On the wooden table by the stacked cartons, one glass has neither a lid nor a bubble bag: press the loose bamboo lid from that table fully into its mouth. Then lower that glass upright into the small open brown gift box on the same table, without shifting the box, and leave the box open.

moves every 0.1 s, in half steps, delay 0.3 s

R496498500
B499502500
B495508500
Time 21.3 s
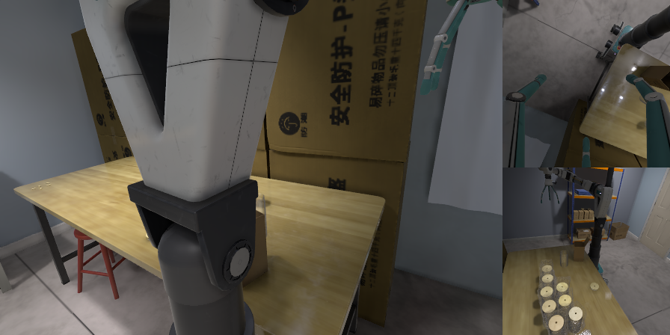C517 R604504375500600500423500564175t500404700i583548700m417548700e616446288

B489515499
B484523499
B479530499
R488494505 B474537499
B470542499
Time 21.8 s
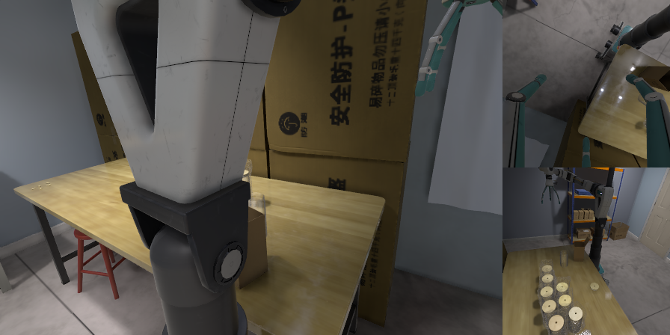C517 R600504374499600500423499564175t500404700i583548700m417548700e612446289

B467546499
B465550499
B463553498
B461555498
B460556498
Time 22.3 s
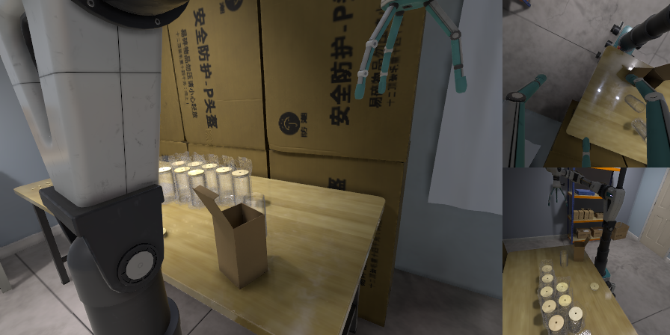C517 R571504377500600500423500564175t500404700i583548700m417548700e587445291

B460556498
B461554499
B463552499
B466549498
B468545498
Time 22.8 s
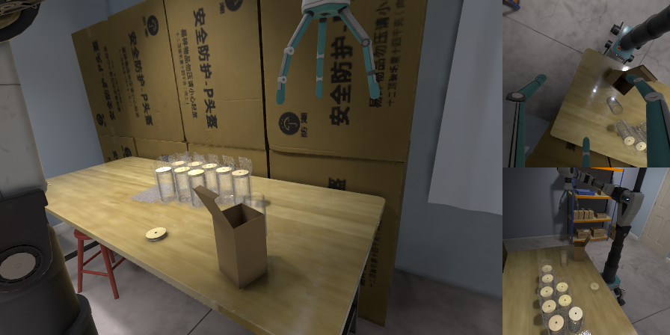C517 R534504379500600500424500565175t500404700i583548700m417548700e550446292

B471540499
B476534499
B481528499
B485521500
B490514500
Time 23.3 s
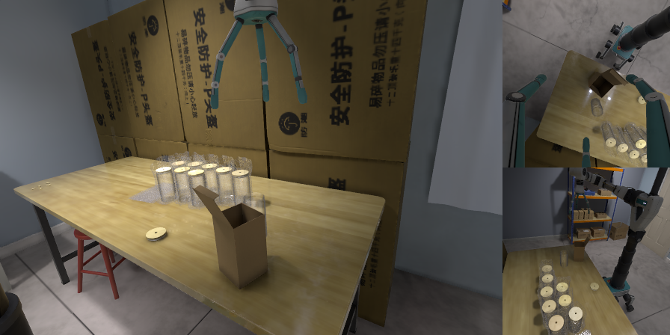C517 R504504381500600500424500565175t500404700i583548700m417548700e518446294

hold
hold
hold
hold
hold
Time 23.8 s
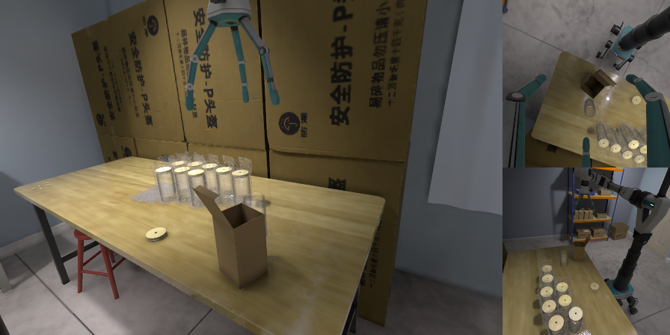C517 R494504382500600500424500565175t500404700i583548700m417548700e505446294

hold
hold
hold
hold
hold
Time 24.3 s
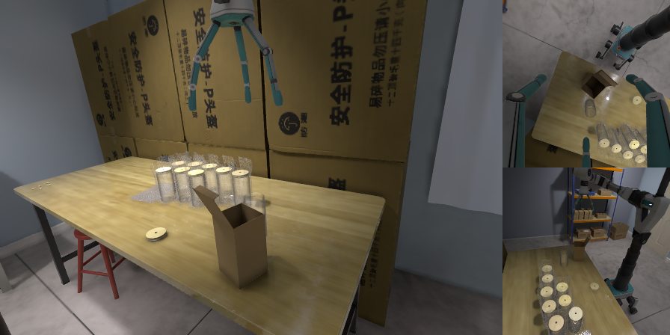C517 R495504381500600500424500565175t500404700i583548700m417548700e506446294

hold
R481512511500496500500t500504500i496498500m504498500
R462528525500492500500t500510500i492495500m508495500
R441548540500486500500t500512500i490494500m510494500
R428560553500480500500t500511500i490495500m510495500
R416570560500474500500t500511500i490495500m510495500
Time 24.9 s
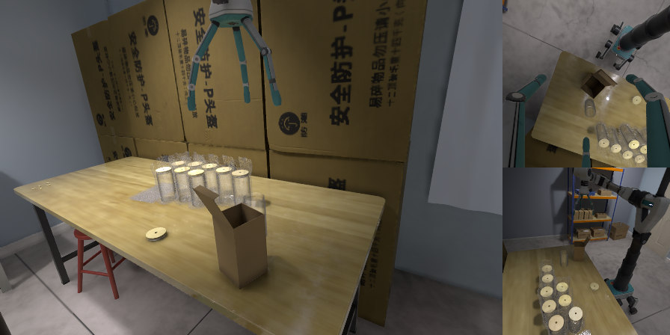C517 R494504382500600500424500565175t500405700i582547700m418547700e505446295

R411574565500470500500t500511500i490495500m510495500
R407576565500466500500t500511500i491494500m509494500
R407578565502462500500t500511500i491494500m509494500e488524585
R407578565502460500500t500511500i491494500m509494500
R409578565502458500500t500511500i490495500m510495500
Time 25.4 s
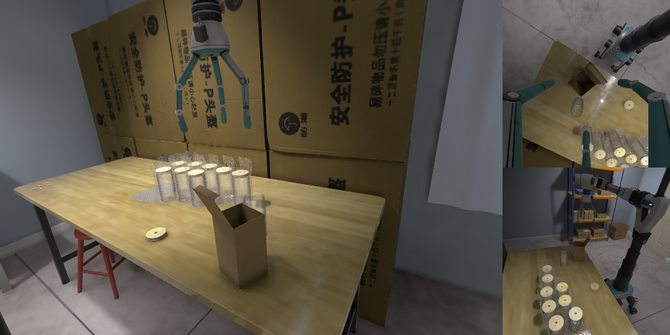C517 R480517393500600500415500553139t500424700i566538700m434538700e506450309

R407576565500456500500t500511500i490495500m510495500
R409576565502456500500t500504500i495497500m505497500
R409576565502456500500t500516498i479488498m521488498
R409578565502456500500t500502500i498498500m502498500
R407578565500458500500t500513499i485491499m515491499
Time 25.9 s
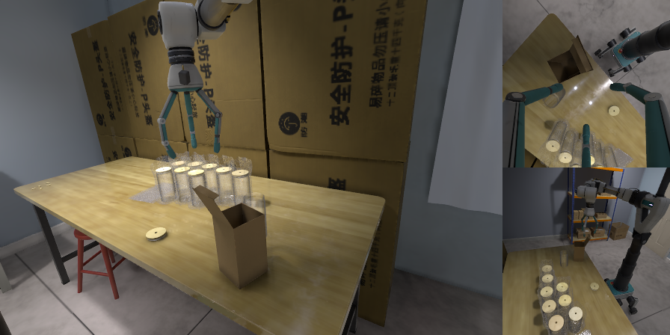C517 R461534407500600499403500525105t500442700i551530700m449530700e502455329

R407578567500460500500t500494501i509505501m491505501
R409578565502462500500
R409580565502462500500
R410582563502466500500e433548577
R414586560502470500500e429548573
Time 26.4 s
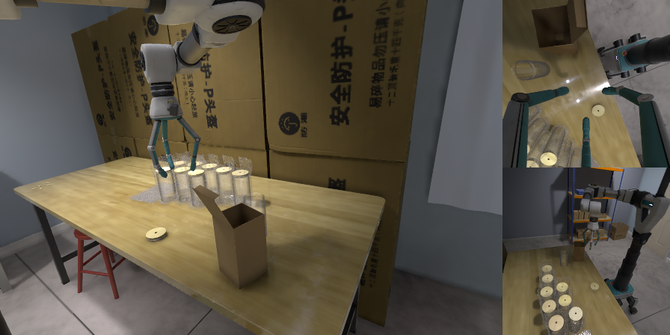C517 R442551421500600499400500494075t500454699i537521699m463521699e492465350

R418590558502476500500
R422594556502482500500
R426600552502488500500
R431604549
R439604543
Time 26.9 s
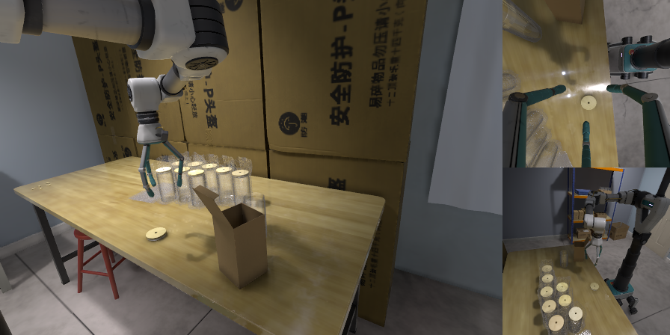C517 R424570435500600499405500470095t500447700i547527700m453527700e477475368

R449596536
R460580527
R471562518
R483538509
hold
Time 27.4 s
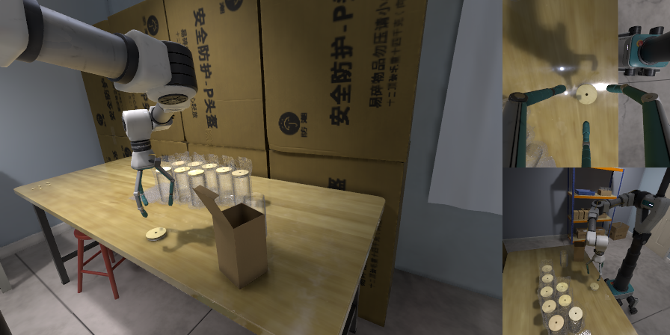C517 R410592445500600499406500465095t500447700i547527700m453527700e460490378

hold
hold
hold
hold
hold
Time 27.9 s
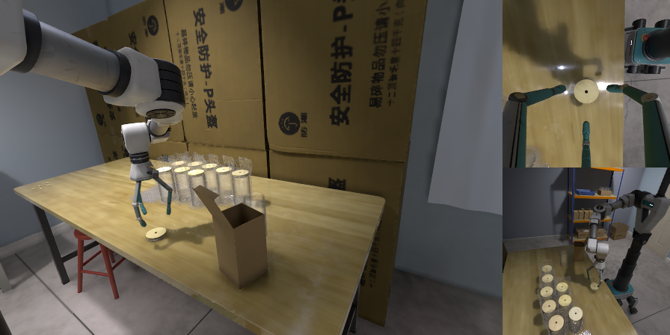C517 R406600448500600500406500465095t500447700i547527700m453527700e454495379

R496496500
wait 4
R498516500t500505500i496498500m504498500
R498538500
R498558498
R496566498t500504499i495497499m505497499
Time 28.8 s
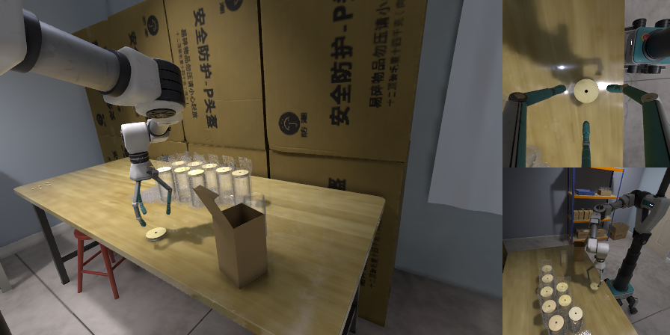C517 R406600448500600500406500465095t500447700i547527700m453527700e454495379

R496560498t500511498i486492498m514492498
R496550498t500499500i499500500m501500500
R498536500t500496501
R498528498
R498516500
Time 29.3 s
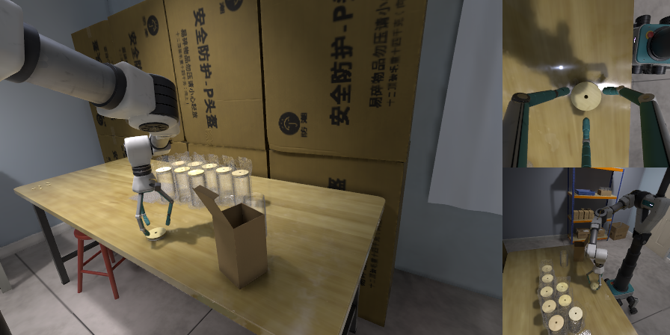C517 R406612448500600500406500465069t500458698i535520699m465520699e450502379

Ri501500500m499500500
hold
Rt500503500i498498500m502498500
Rt500508500i493496500m507496500
R498498498t500512500i490494500m510494500
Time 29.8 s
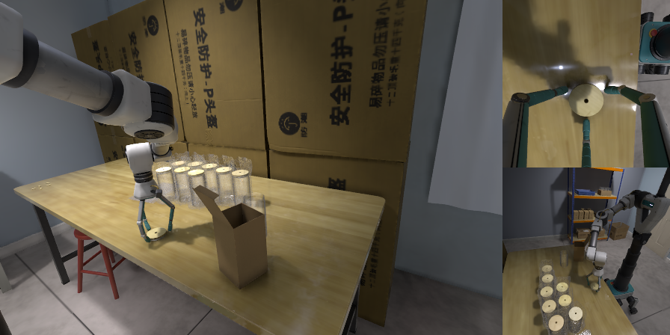C517 R406617448500600500406500465083t500452700i541524700m459524700e447505379

Rt500504499i494497499m506497499
Rt500516496i480488495m520489495
Rt500530492i463478488m537479488
Rt500538489i453472482m546474482
Rm545473482
Rt500535490
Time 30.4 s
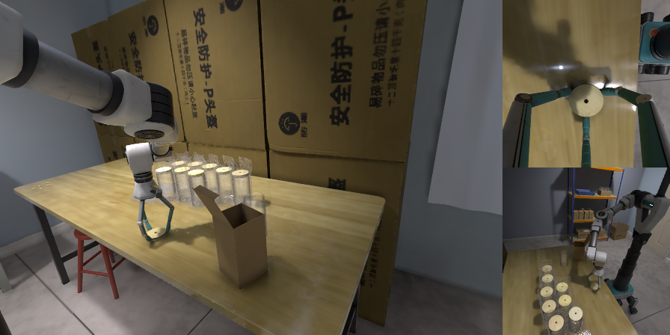C517 R406617448500600500406500465067t500460699i535520699m466520699e447505378

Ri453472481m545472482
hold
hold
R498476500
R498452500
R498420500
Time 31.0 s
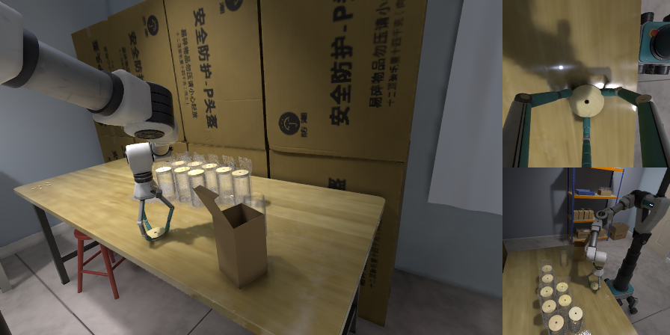C517 R406617448500600500406500465065t500462698i534521699m467520699e447505378

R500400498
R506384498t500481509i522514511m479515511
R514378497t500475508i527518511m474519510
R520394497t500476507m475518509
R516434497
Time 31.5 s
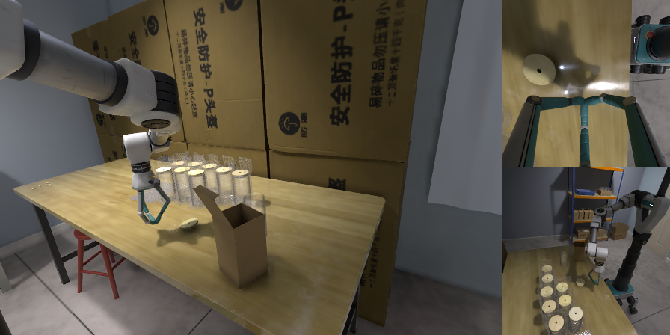C517 R406606448500600501406501465000t500491691i503499688m496498689e452499379

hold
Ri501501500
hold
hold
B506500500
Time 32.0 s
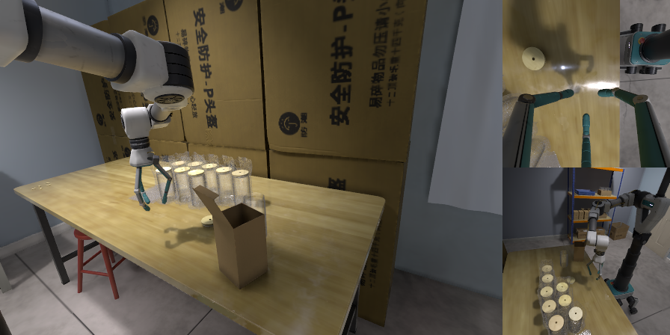C517 R409588447500600500406500465057t500465699i530517699m470517699e459488378

B520500500
B535500500
B545500501
B547500501
B540500500
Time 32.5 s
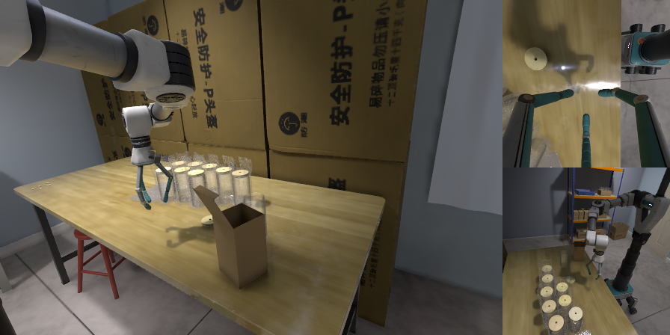C517 R411587449501600501406501465057t500464699i530517699m470517700e461488381

B526500500
hold
hold
hold
hold
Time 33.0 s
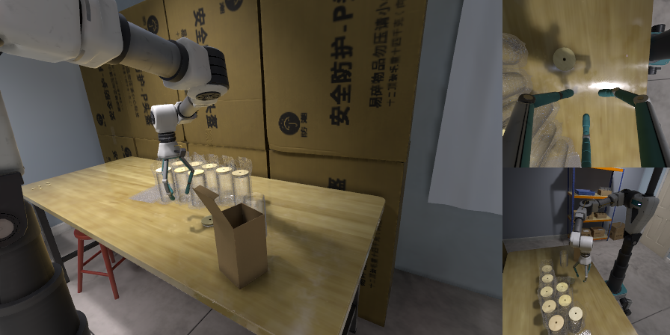C517 R426588467500600500406500465057t500464699i530517699m470517700e475488397

hold
hold
hold
R518498499t500496500i504502500m496502500
R542500497t500491500i509505500m491505500
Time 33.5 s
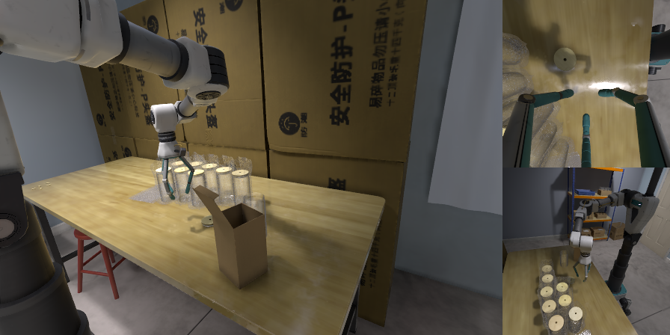C517 R426588466500600500406500465057t500464699i530517699m470517700e475488397

R572504497t500486500i513508500m487508500
R588508494t500486500i513508500m487508500
R592516495
R588524494m496502500
R576532495
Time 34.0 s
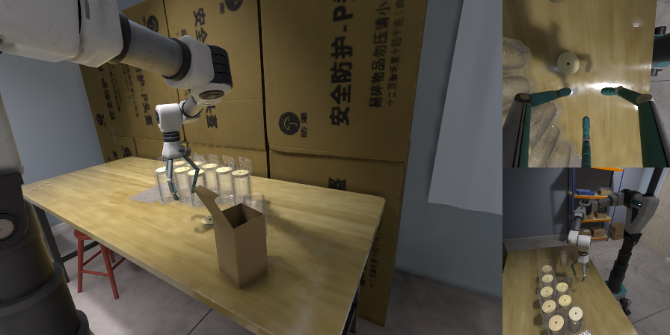C517 R431588466500600500406500465075t500456699i538522699m462522700e479488395

R562540496
R544544497
R528542498
R514528499
hold
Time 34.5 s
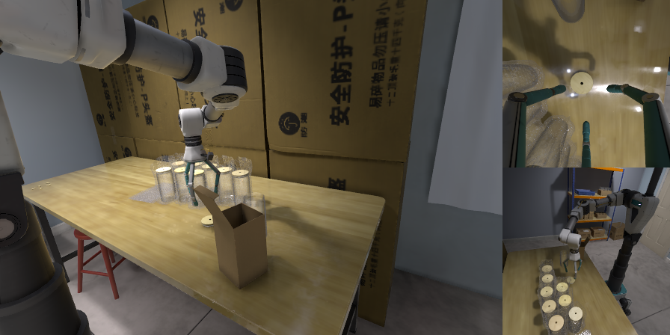C517 R449594465500600500406500465094t500447699i546527699m454527700e486491390

hold
hold
hold
R498518500t500505500i496497500m504498500
R498538500
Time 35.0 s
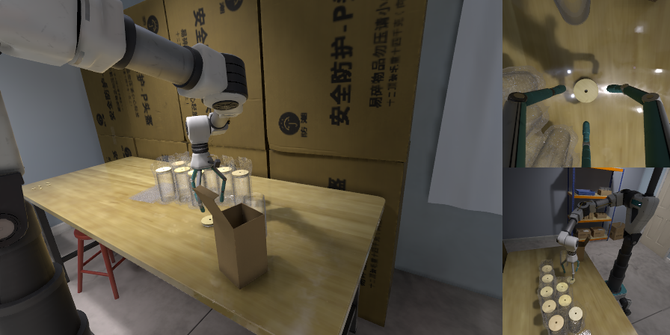C517 R454600465500600500406500465094t500447699i546527699m454527700e486494389

R498560500t500504500i496497500m504497500
R500568500t500515499i481489498m519489498
R498562500t500501500i499500500m501499500
R498550500
R498538498t500492501
R498528498
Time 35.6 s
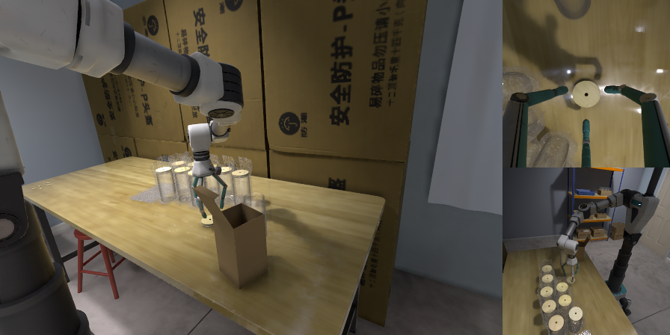C517 R454608465500600500406500465078t500454699i539522699m461522699e483499389

R498518498t500499500m499501500
hold
hold
Rt500503500i498499500m502499500
Rt500508500i493496500m507496500
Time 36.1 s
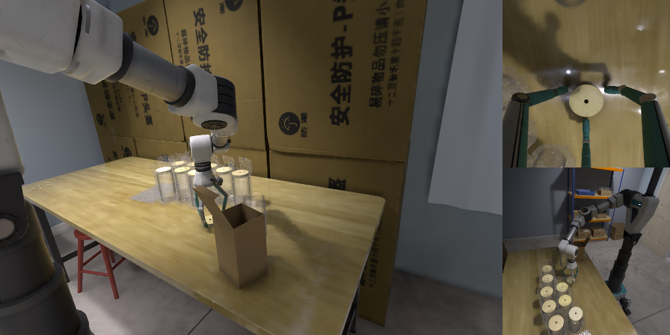C517 R454617465500600500406500465083t500452700i542524699m459524700e479504389

Rt500512500i490494500m510494500
Rt500504499i495497499m505497499
Rt500515497i481489496m520489496
Rt500529493i464479489m536479489
Rt500538489i453473482m547473482
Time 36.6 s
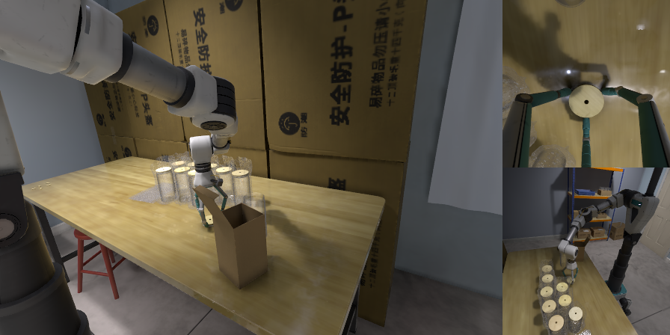C517 R454617465500600500406500465069t500460700i536521699m464521700e479505389

hold
hold
R498476500t500534490m546472482
R498452500
R498422500
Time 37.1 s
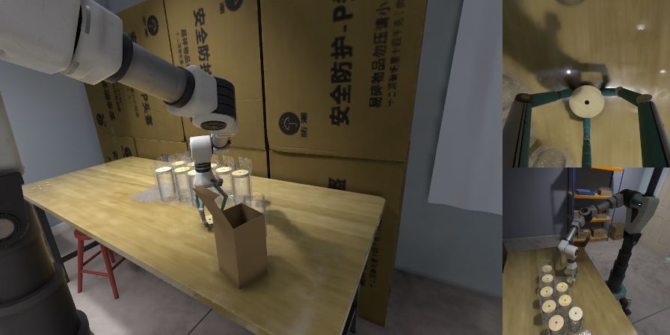C517 R454617465500600500406500465065t500463698i534520699m466521699e479505389

R498404498
R502390496
R505382492
R517384487
R527392480
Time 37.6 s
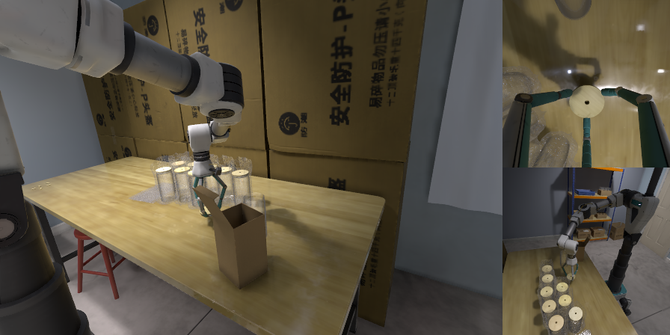C517 R454605465500600500406501465065t500463698i534520699m466521699e484498389

R542406471
R554420464
R567434457
R577450450
R580464448
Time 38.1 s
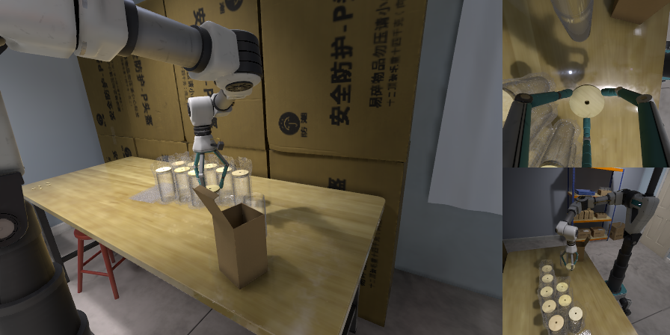C517 R460582461500600501406501465065t500463698i534520699m466521699e494484384

R580476448
R569488455
R554494464e529488458
R530496478e516494475
Re507496489
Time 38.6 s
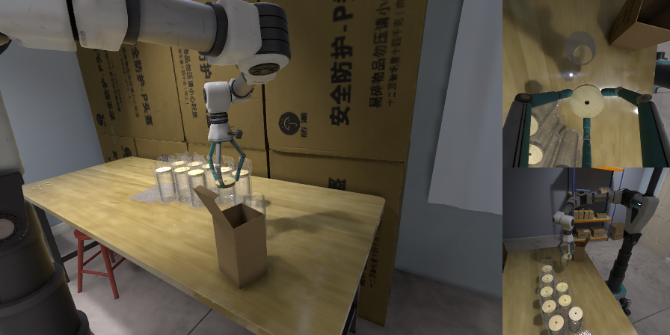C517 R477573451500600501406500465065t500463698i534520699m466521699e506478371

Rt500534491i453473482m546471481
hold
hold
hold
R511498491500500502500
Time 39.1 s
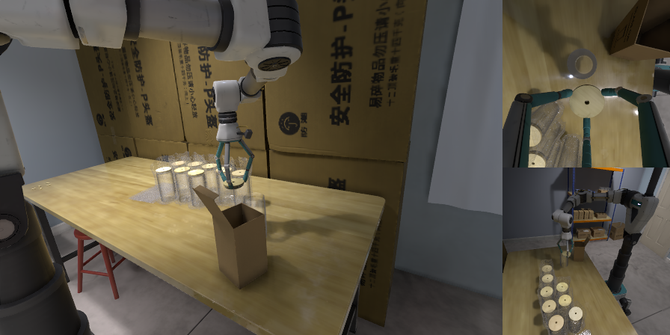C517 R482573447500600500406500465065t500463698i534521699m466521699e510476366

R527498482502500506500
R544500473505500510500
R556500466507500514500
R561502461507500516500
R561504461507500516500
R550512468507500512500
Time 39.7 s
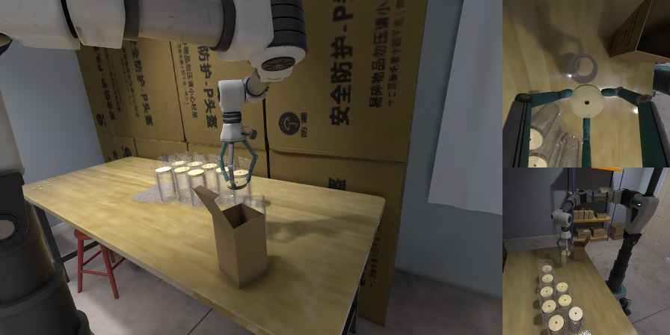C517 R486573445497600501406498465065t500463698i534521699m466520699e512477362

R536518477505500508500
R517522489
R506520496
R498516500
R498512498
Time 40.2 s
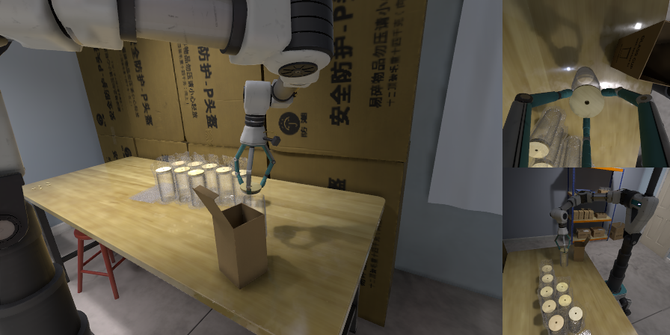C517 R498575438488599506407491464065t500463698i534521699m466520699e518481348

R500508498
R502504496
R500500498495500492500
R496500500493500486500
R492500503491500483500t500533491m547473481
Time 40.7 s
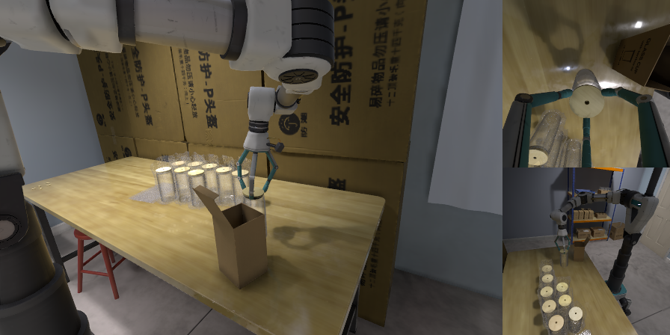C517 R499579438487599506407490464065t500463698i534521699m466520699e518483348

R492502503491500483500
R494500502493500486500
R496500500493500492500
hold
hold
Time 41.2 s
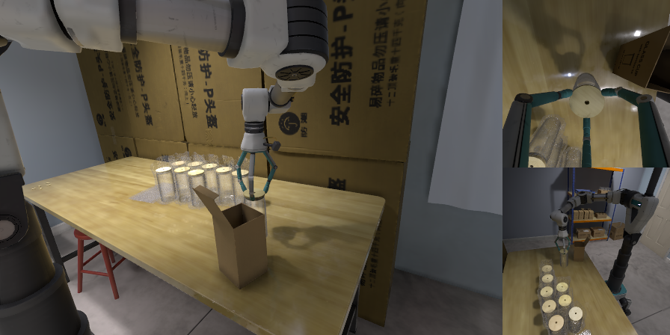C517 R499580437495600502407496465065t500463698i534521699m466521699e516481352

hold
Rt500525494i464479488m536478488
Rt500509499i487493498m513492498
Rt500499500i501500500m499500500
Rt500499500i501501500m499501500
Rt500499500i501501500m499501500
Rt500498500i501501500m499501500
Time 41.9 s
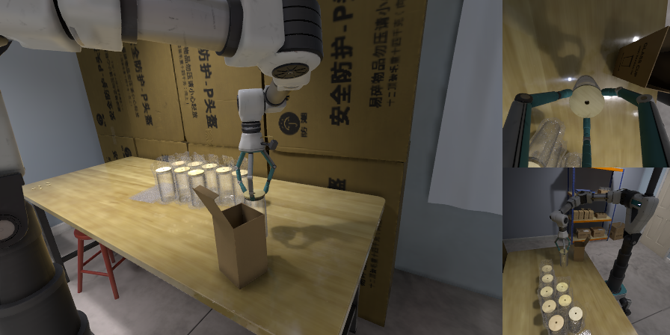C517 R499581437498600499406498465066t500462698i534521699m466521699e515480354

Rt500495500i504502500m496502500
Rt500494501
Ri503501500m497501500
hold
Rm499499500
R496492498502500498500
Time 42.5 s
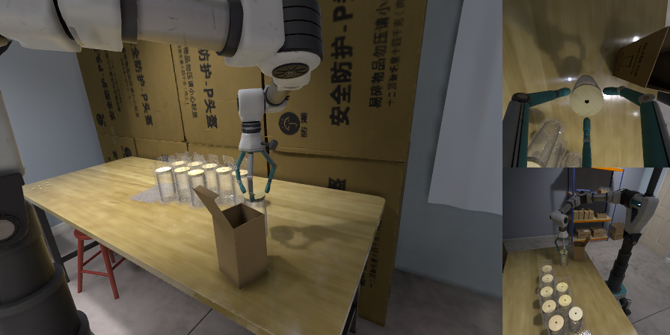C517 R499581437498600499406498465077t500456698i539524699m461524699e515480354

R494486498
R494482498
R492482499502500498500
R494484500
R496490500500500498500
hold
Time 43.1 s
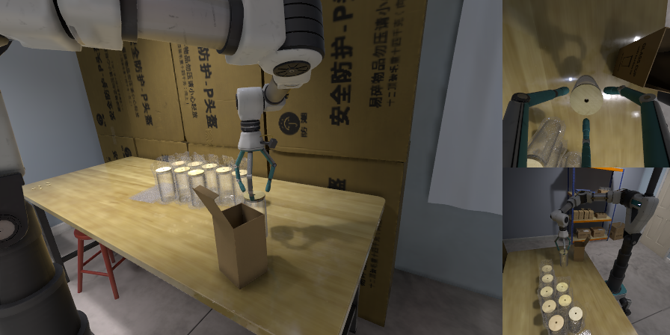C517 R499579437499600500406499465080t500454699i540524699m460523699e516479354

R496496498
hold
hold
hold
hold
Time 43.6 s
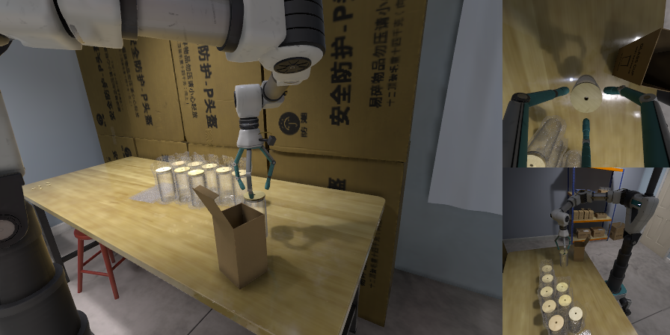C517 R499577437500600500406500465080t500454699i540524699m460523699e516478354

Rt500505500i495497500m505497500
R498498500t500511500i491494500m510495500
Rt500512500i490494500m510494500
Rt500501500i499499500m502499500
R496498500t500501500i498499500m502499500
Rt500502500i499499500m502499500
Ri496498500m504498500
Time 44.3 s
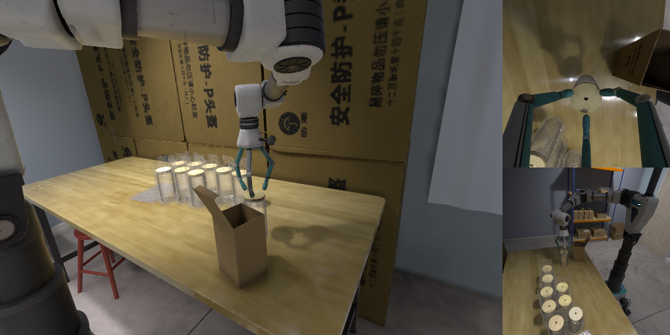C517 R499577437500600500406500465058t500465699i531518699m469518699e516478354

Rt500504500i496498500m503498500
Rt500501500i498499500
Rt500501500
Rt500501500i499499500m502499500
hold
R498500500
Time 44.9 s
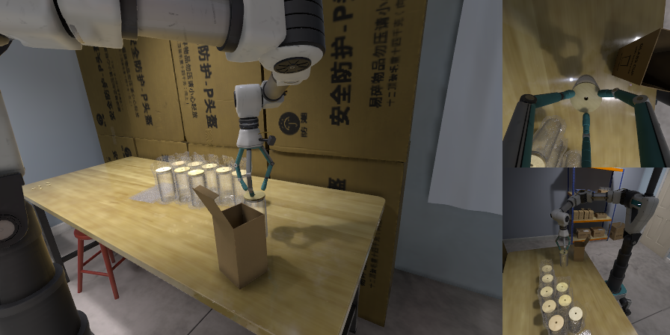C517 R499577437500600500406500465051t500468699i528516699m473516699e516478354

R498502500m499500500
R496504500
R496504500
R496506500
R498508500
R498514500
R498518500
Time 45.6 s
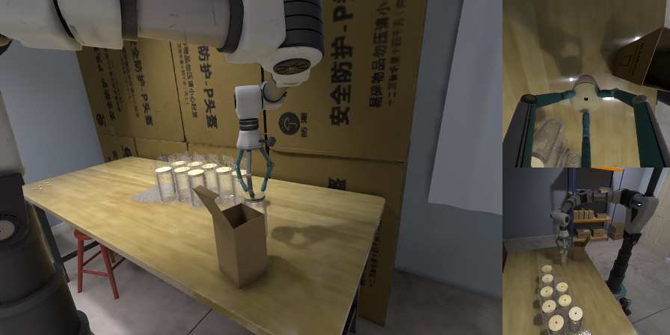C517 R499578437500600500406500465051t500468699i527516699m472516699e516479354

R498524498
R498532498i500500501
R498536498m501500501
Ri499500501
R500530496
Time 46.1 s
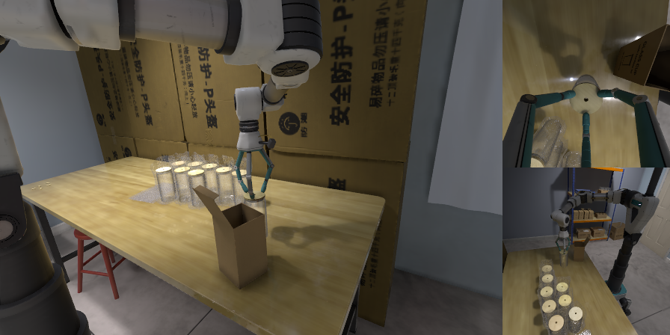C517 R499580438500600501406500465051t500468699i528516698m473516699e516480354

R500520494m501500501
R500512494i499500501
R500504494t500499501i500500501m500500501
R498498494i501501501m499501501
R498494494t500498501m498501501e504488494
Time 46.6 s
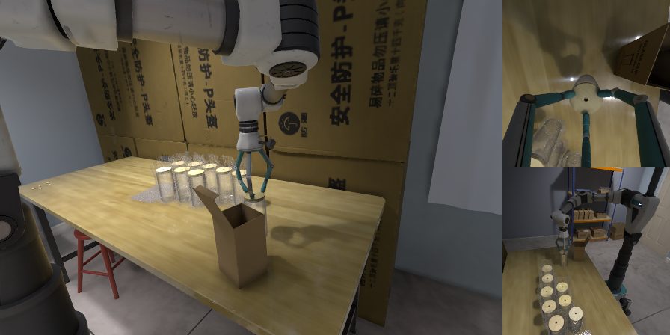C517 R499580438500600501406500465051t500468699i528516698m473516699e515480355

R498488496t500492501i506504501m493504501e502486500
R498484498t500485500i511507500m487508500e502488498
R496484500t500486499i511506500m488508500
R496488498t500493500m493504500
Rt500499500m498501500
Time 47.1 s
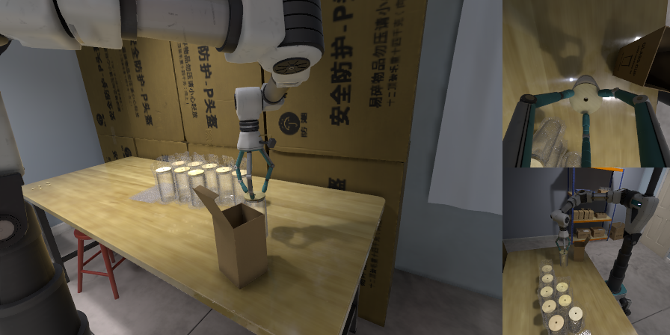C517 R499579437500600500406500465060t500463700i531518700m469518700e516479354

hold
hold
R498508500
R498518500
R498526500
R498524502
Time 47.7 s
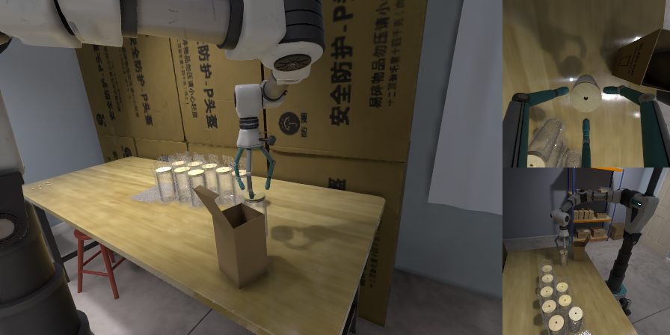C517 R499577437500600500406500465080t500453700i540523699m460523700e516478354

R498516500
hold
hold
Rt500503500i498499500m502499500
Rt500508500i493496500m507496500
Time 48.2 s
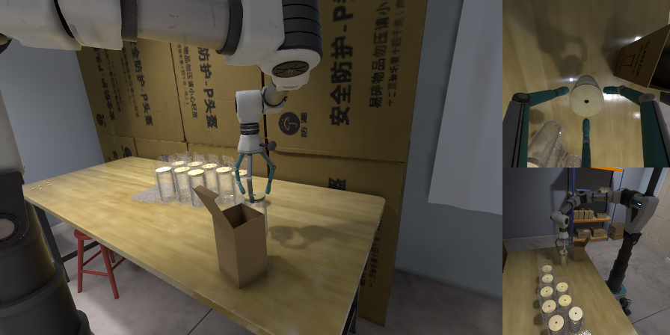C517 R499582438500600500406500465080t500454700i540523699m460523700e515480355

Rt500502500i497498500m503498500
Rt500510498i487493498m513493498
Rt500501500i500501500m503498500
Rt500502500i497498500m503498500
Rt500511498i486491497m514492497
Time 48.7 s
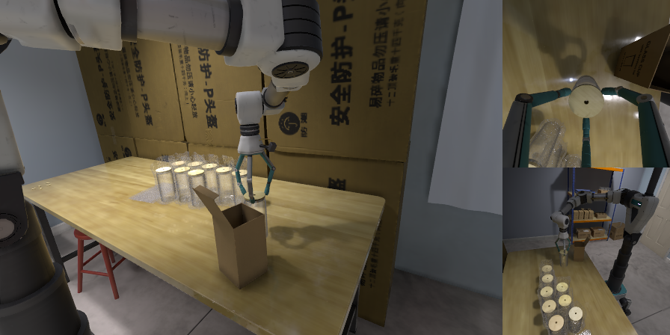C517 R499582437500600500406500465069t500459699i535520699m464520699e515480355

Rt500521495i473484493m526485493
R498496500t500525494i469482491m531482491
R498492500t500523495
R498486500i469482491
R496480500
R496478500
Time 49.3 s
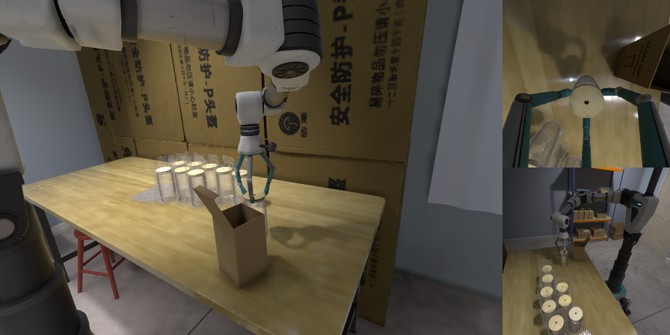C517 R499582437500600500406500465066t500462698i534520699m466520699e515480355

hold
R498488500
hold
hold
hold
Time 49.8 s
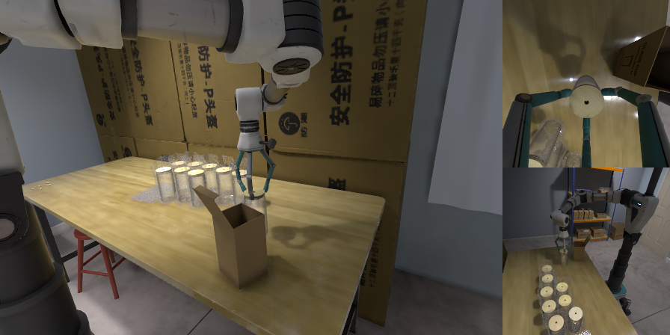C517 R499580437500600500406500465065t500462698i534520699m466520699e516479354

R496476500
R496454500
R496426500
R496410498
R496396498
R498388498
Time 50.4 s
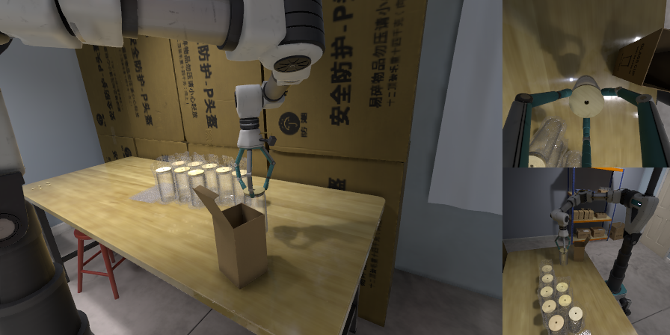C517 R499576438500600500406500465065t500462698i534520699m466520699e516477354

R496382494500498500500
R493382488
R488388473498496502500
R485394457
R479410435498496502500e514456445
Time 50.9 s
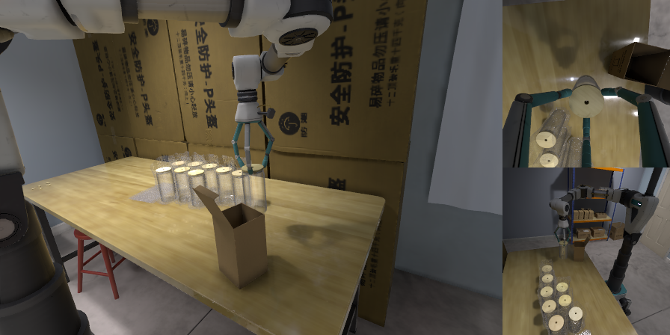C517 R499555437500600500406500465065t500462698i534520699m466520699e518467351

R474426418
R469448402
R466466394498498500500
R466482392
R468490396498498500500
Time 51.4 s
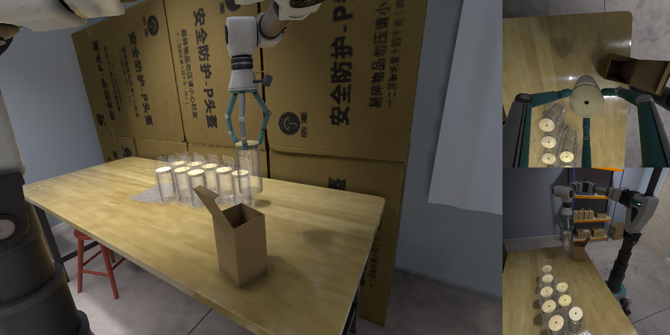C517 R496535427499600500407499462065t500462698i534520699m466520699e520457342

R469496404
R472498416
R477498433
R482496451t500521496i468483491m531482491
R488496471
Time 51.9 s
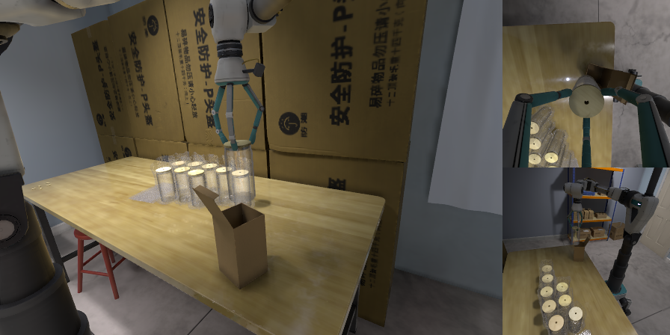C517 R490531405500600500408500461065t500462698i534520699m466520699e523456323

hold
hold
hold
R498512500e501504490
R500528498e501510490
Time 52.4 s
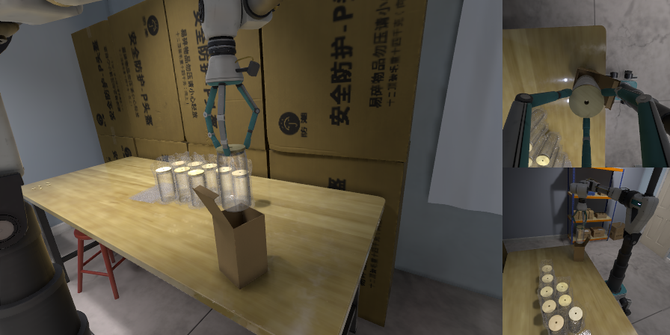C517 R487531395499600500408499461065t500462698i534520699m466520699e524457315

R500548498e501516492
R500564498
R498576498
R496582496
R496586494
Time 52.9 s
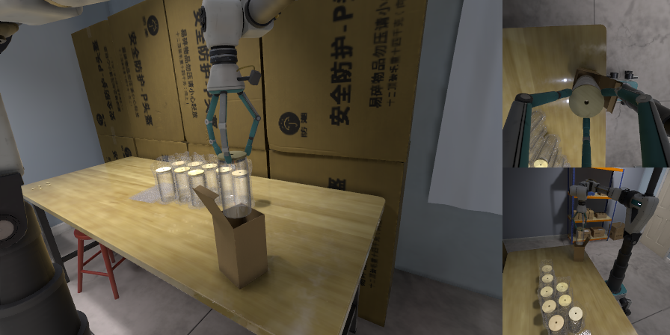C517 R488537395499600499408499461065t500462698i534520699m466520699e524458315

R495588490
R495588490
R495586492e502532494
R496580494e500528500
R498570496
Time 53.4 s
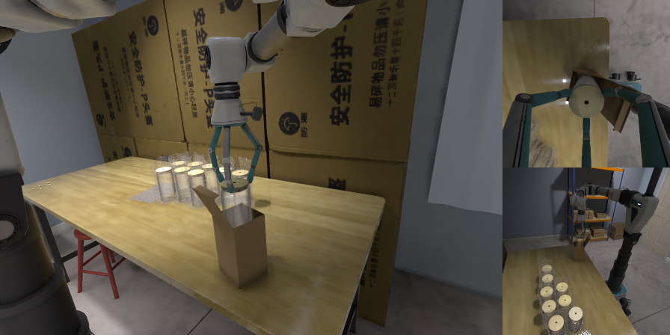C517 R488555394499600499408499461065t500462698i534520699m466520699e524466315

R496558498
R496544498i469482491m532483491
R496534498
R498526500
R498522500
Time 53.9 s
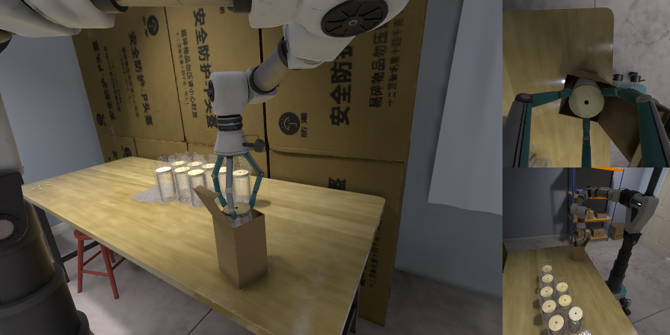C517 R488572393499600499408499461065t500462698i534520699m466520699e524472317

R498520500
R496512500
hold
hold
hold
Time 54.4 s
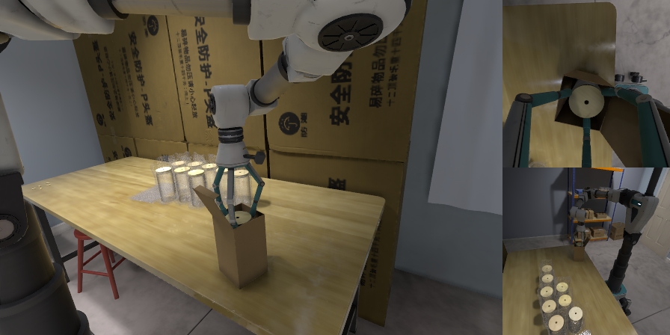C517 R488578393499600499408499461065t500462698i534520699m466521699e524475318

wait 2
R498498498t500511499i484491497m516491497
Rt500501500i500500501m500500501
Rt500499500i501500500m499500500
Rt500499500i501501500m499501500
Rt500498499i501500499m499501499
Rt500499500
R496498500t500498500m499500500
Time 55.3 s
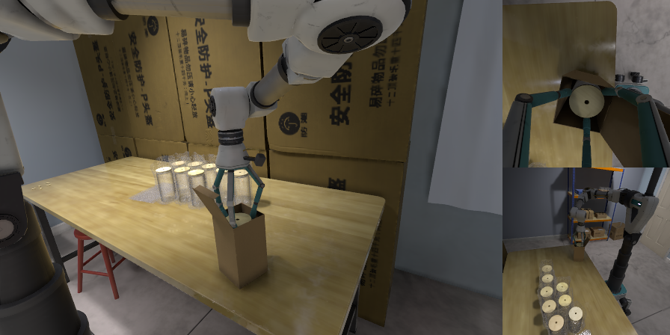C517 R488579393499600499408499461069t500460699i536521700m465522700e524476318

Rm499500500
hold
R498496500
R498492500m498500500
R498486500
R496476500
R496462500
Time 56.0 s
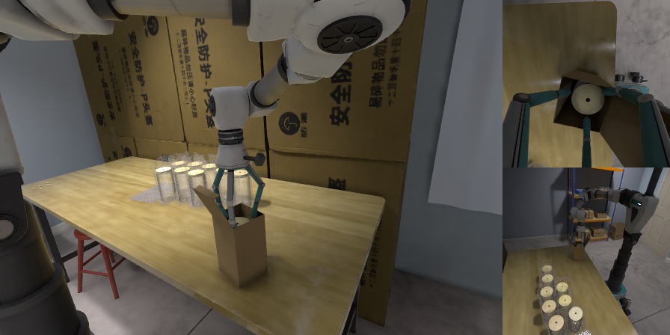C517 R488578393499600499408499461072t500458699i536521699m464522699e524476318

R498442502t500499501
R500422502
R504406506e503460480
R509398509
R513396513t500494500i506503501m495503501
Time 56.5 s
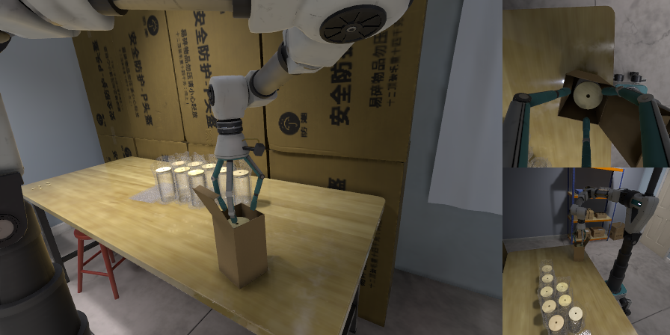C517 R488571393499600499408499461073t500457699i537521699m463522699e524474317

R519396517t500489500i511506501m490505501
R521406519t500488500i511506500m489506500
R517420517e500470494
R513442511e499474492
R505466508i501501500
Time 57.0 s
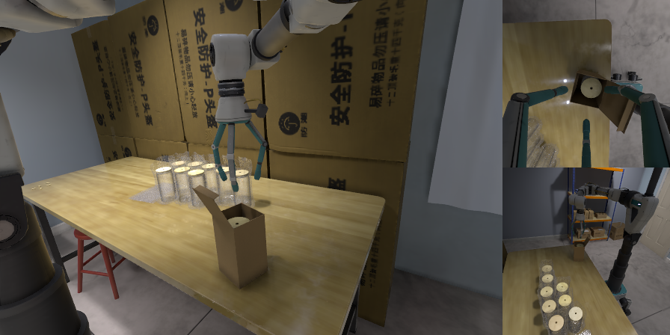C517 R491550395499600499408499461089t500449700i544525700m456525700e524465315

hold
hold
hold
hold
hold
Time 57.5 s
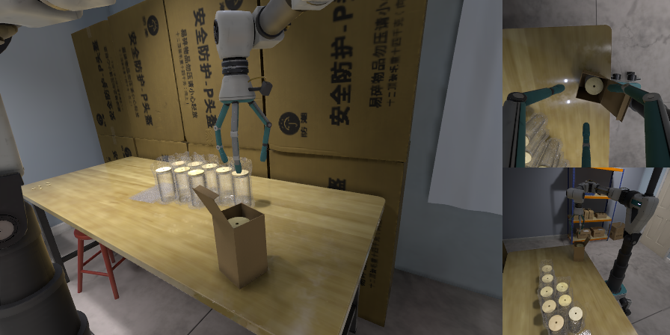C517 R493541397499600499408499461100t500444700i549528699m451528699e524460315

hold
hold
hold
hold
hold
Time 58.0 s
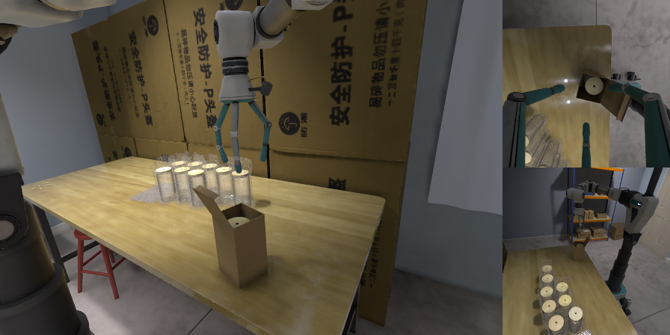C517 R493541397499600499408499461100t500444700i549528699m451528699e524460315

hold
hold
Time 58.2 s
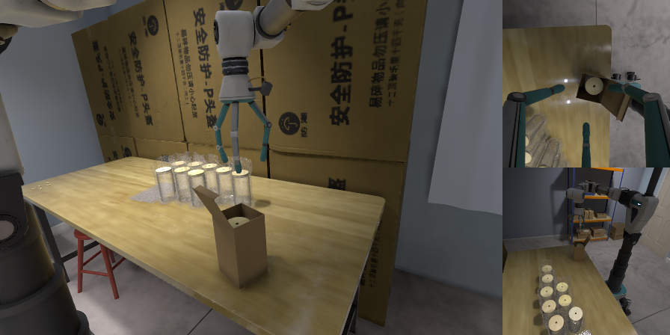C517 R493541397499600499408499461100t500444700i549528699m451528699e524460315

hold
hold
hold
hold
hold
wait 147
done
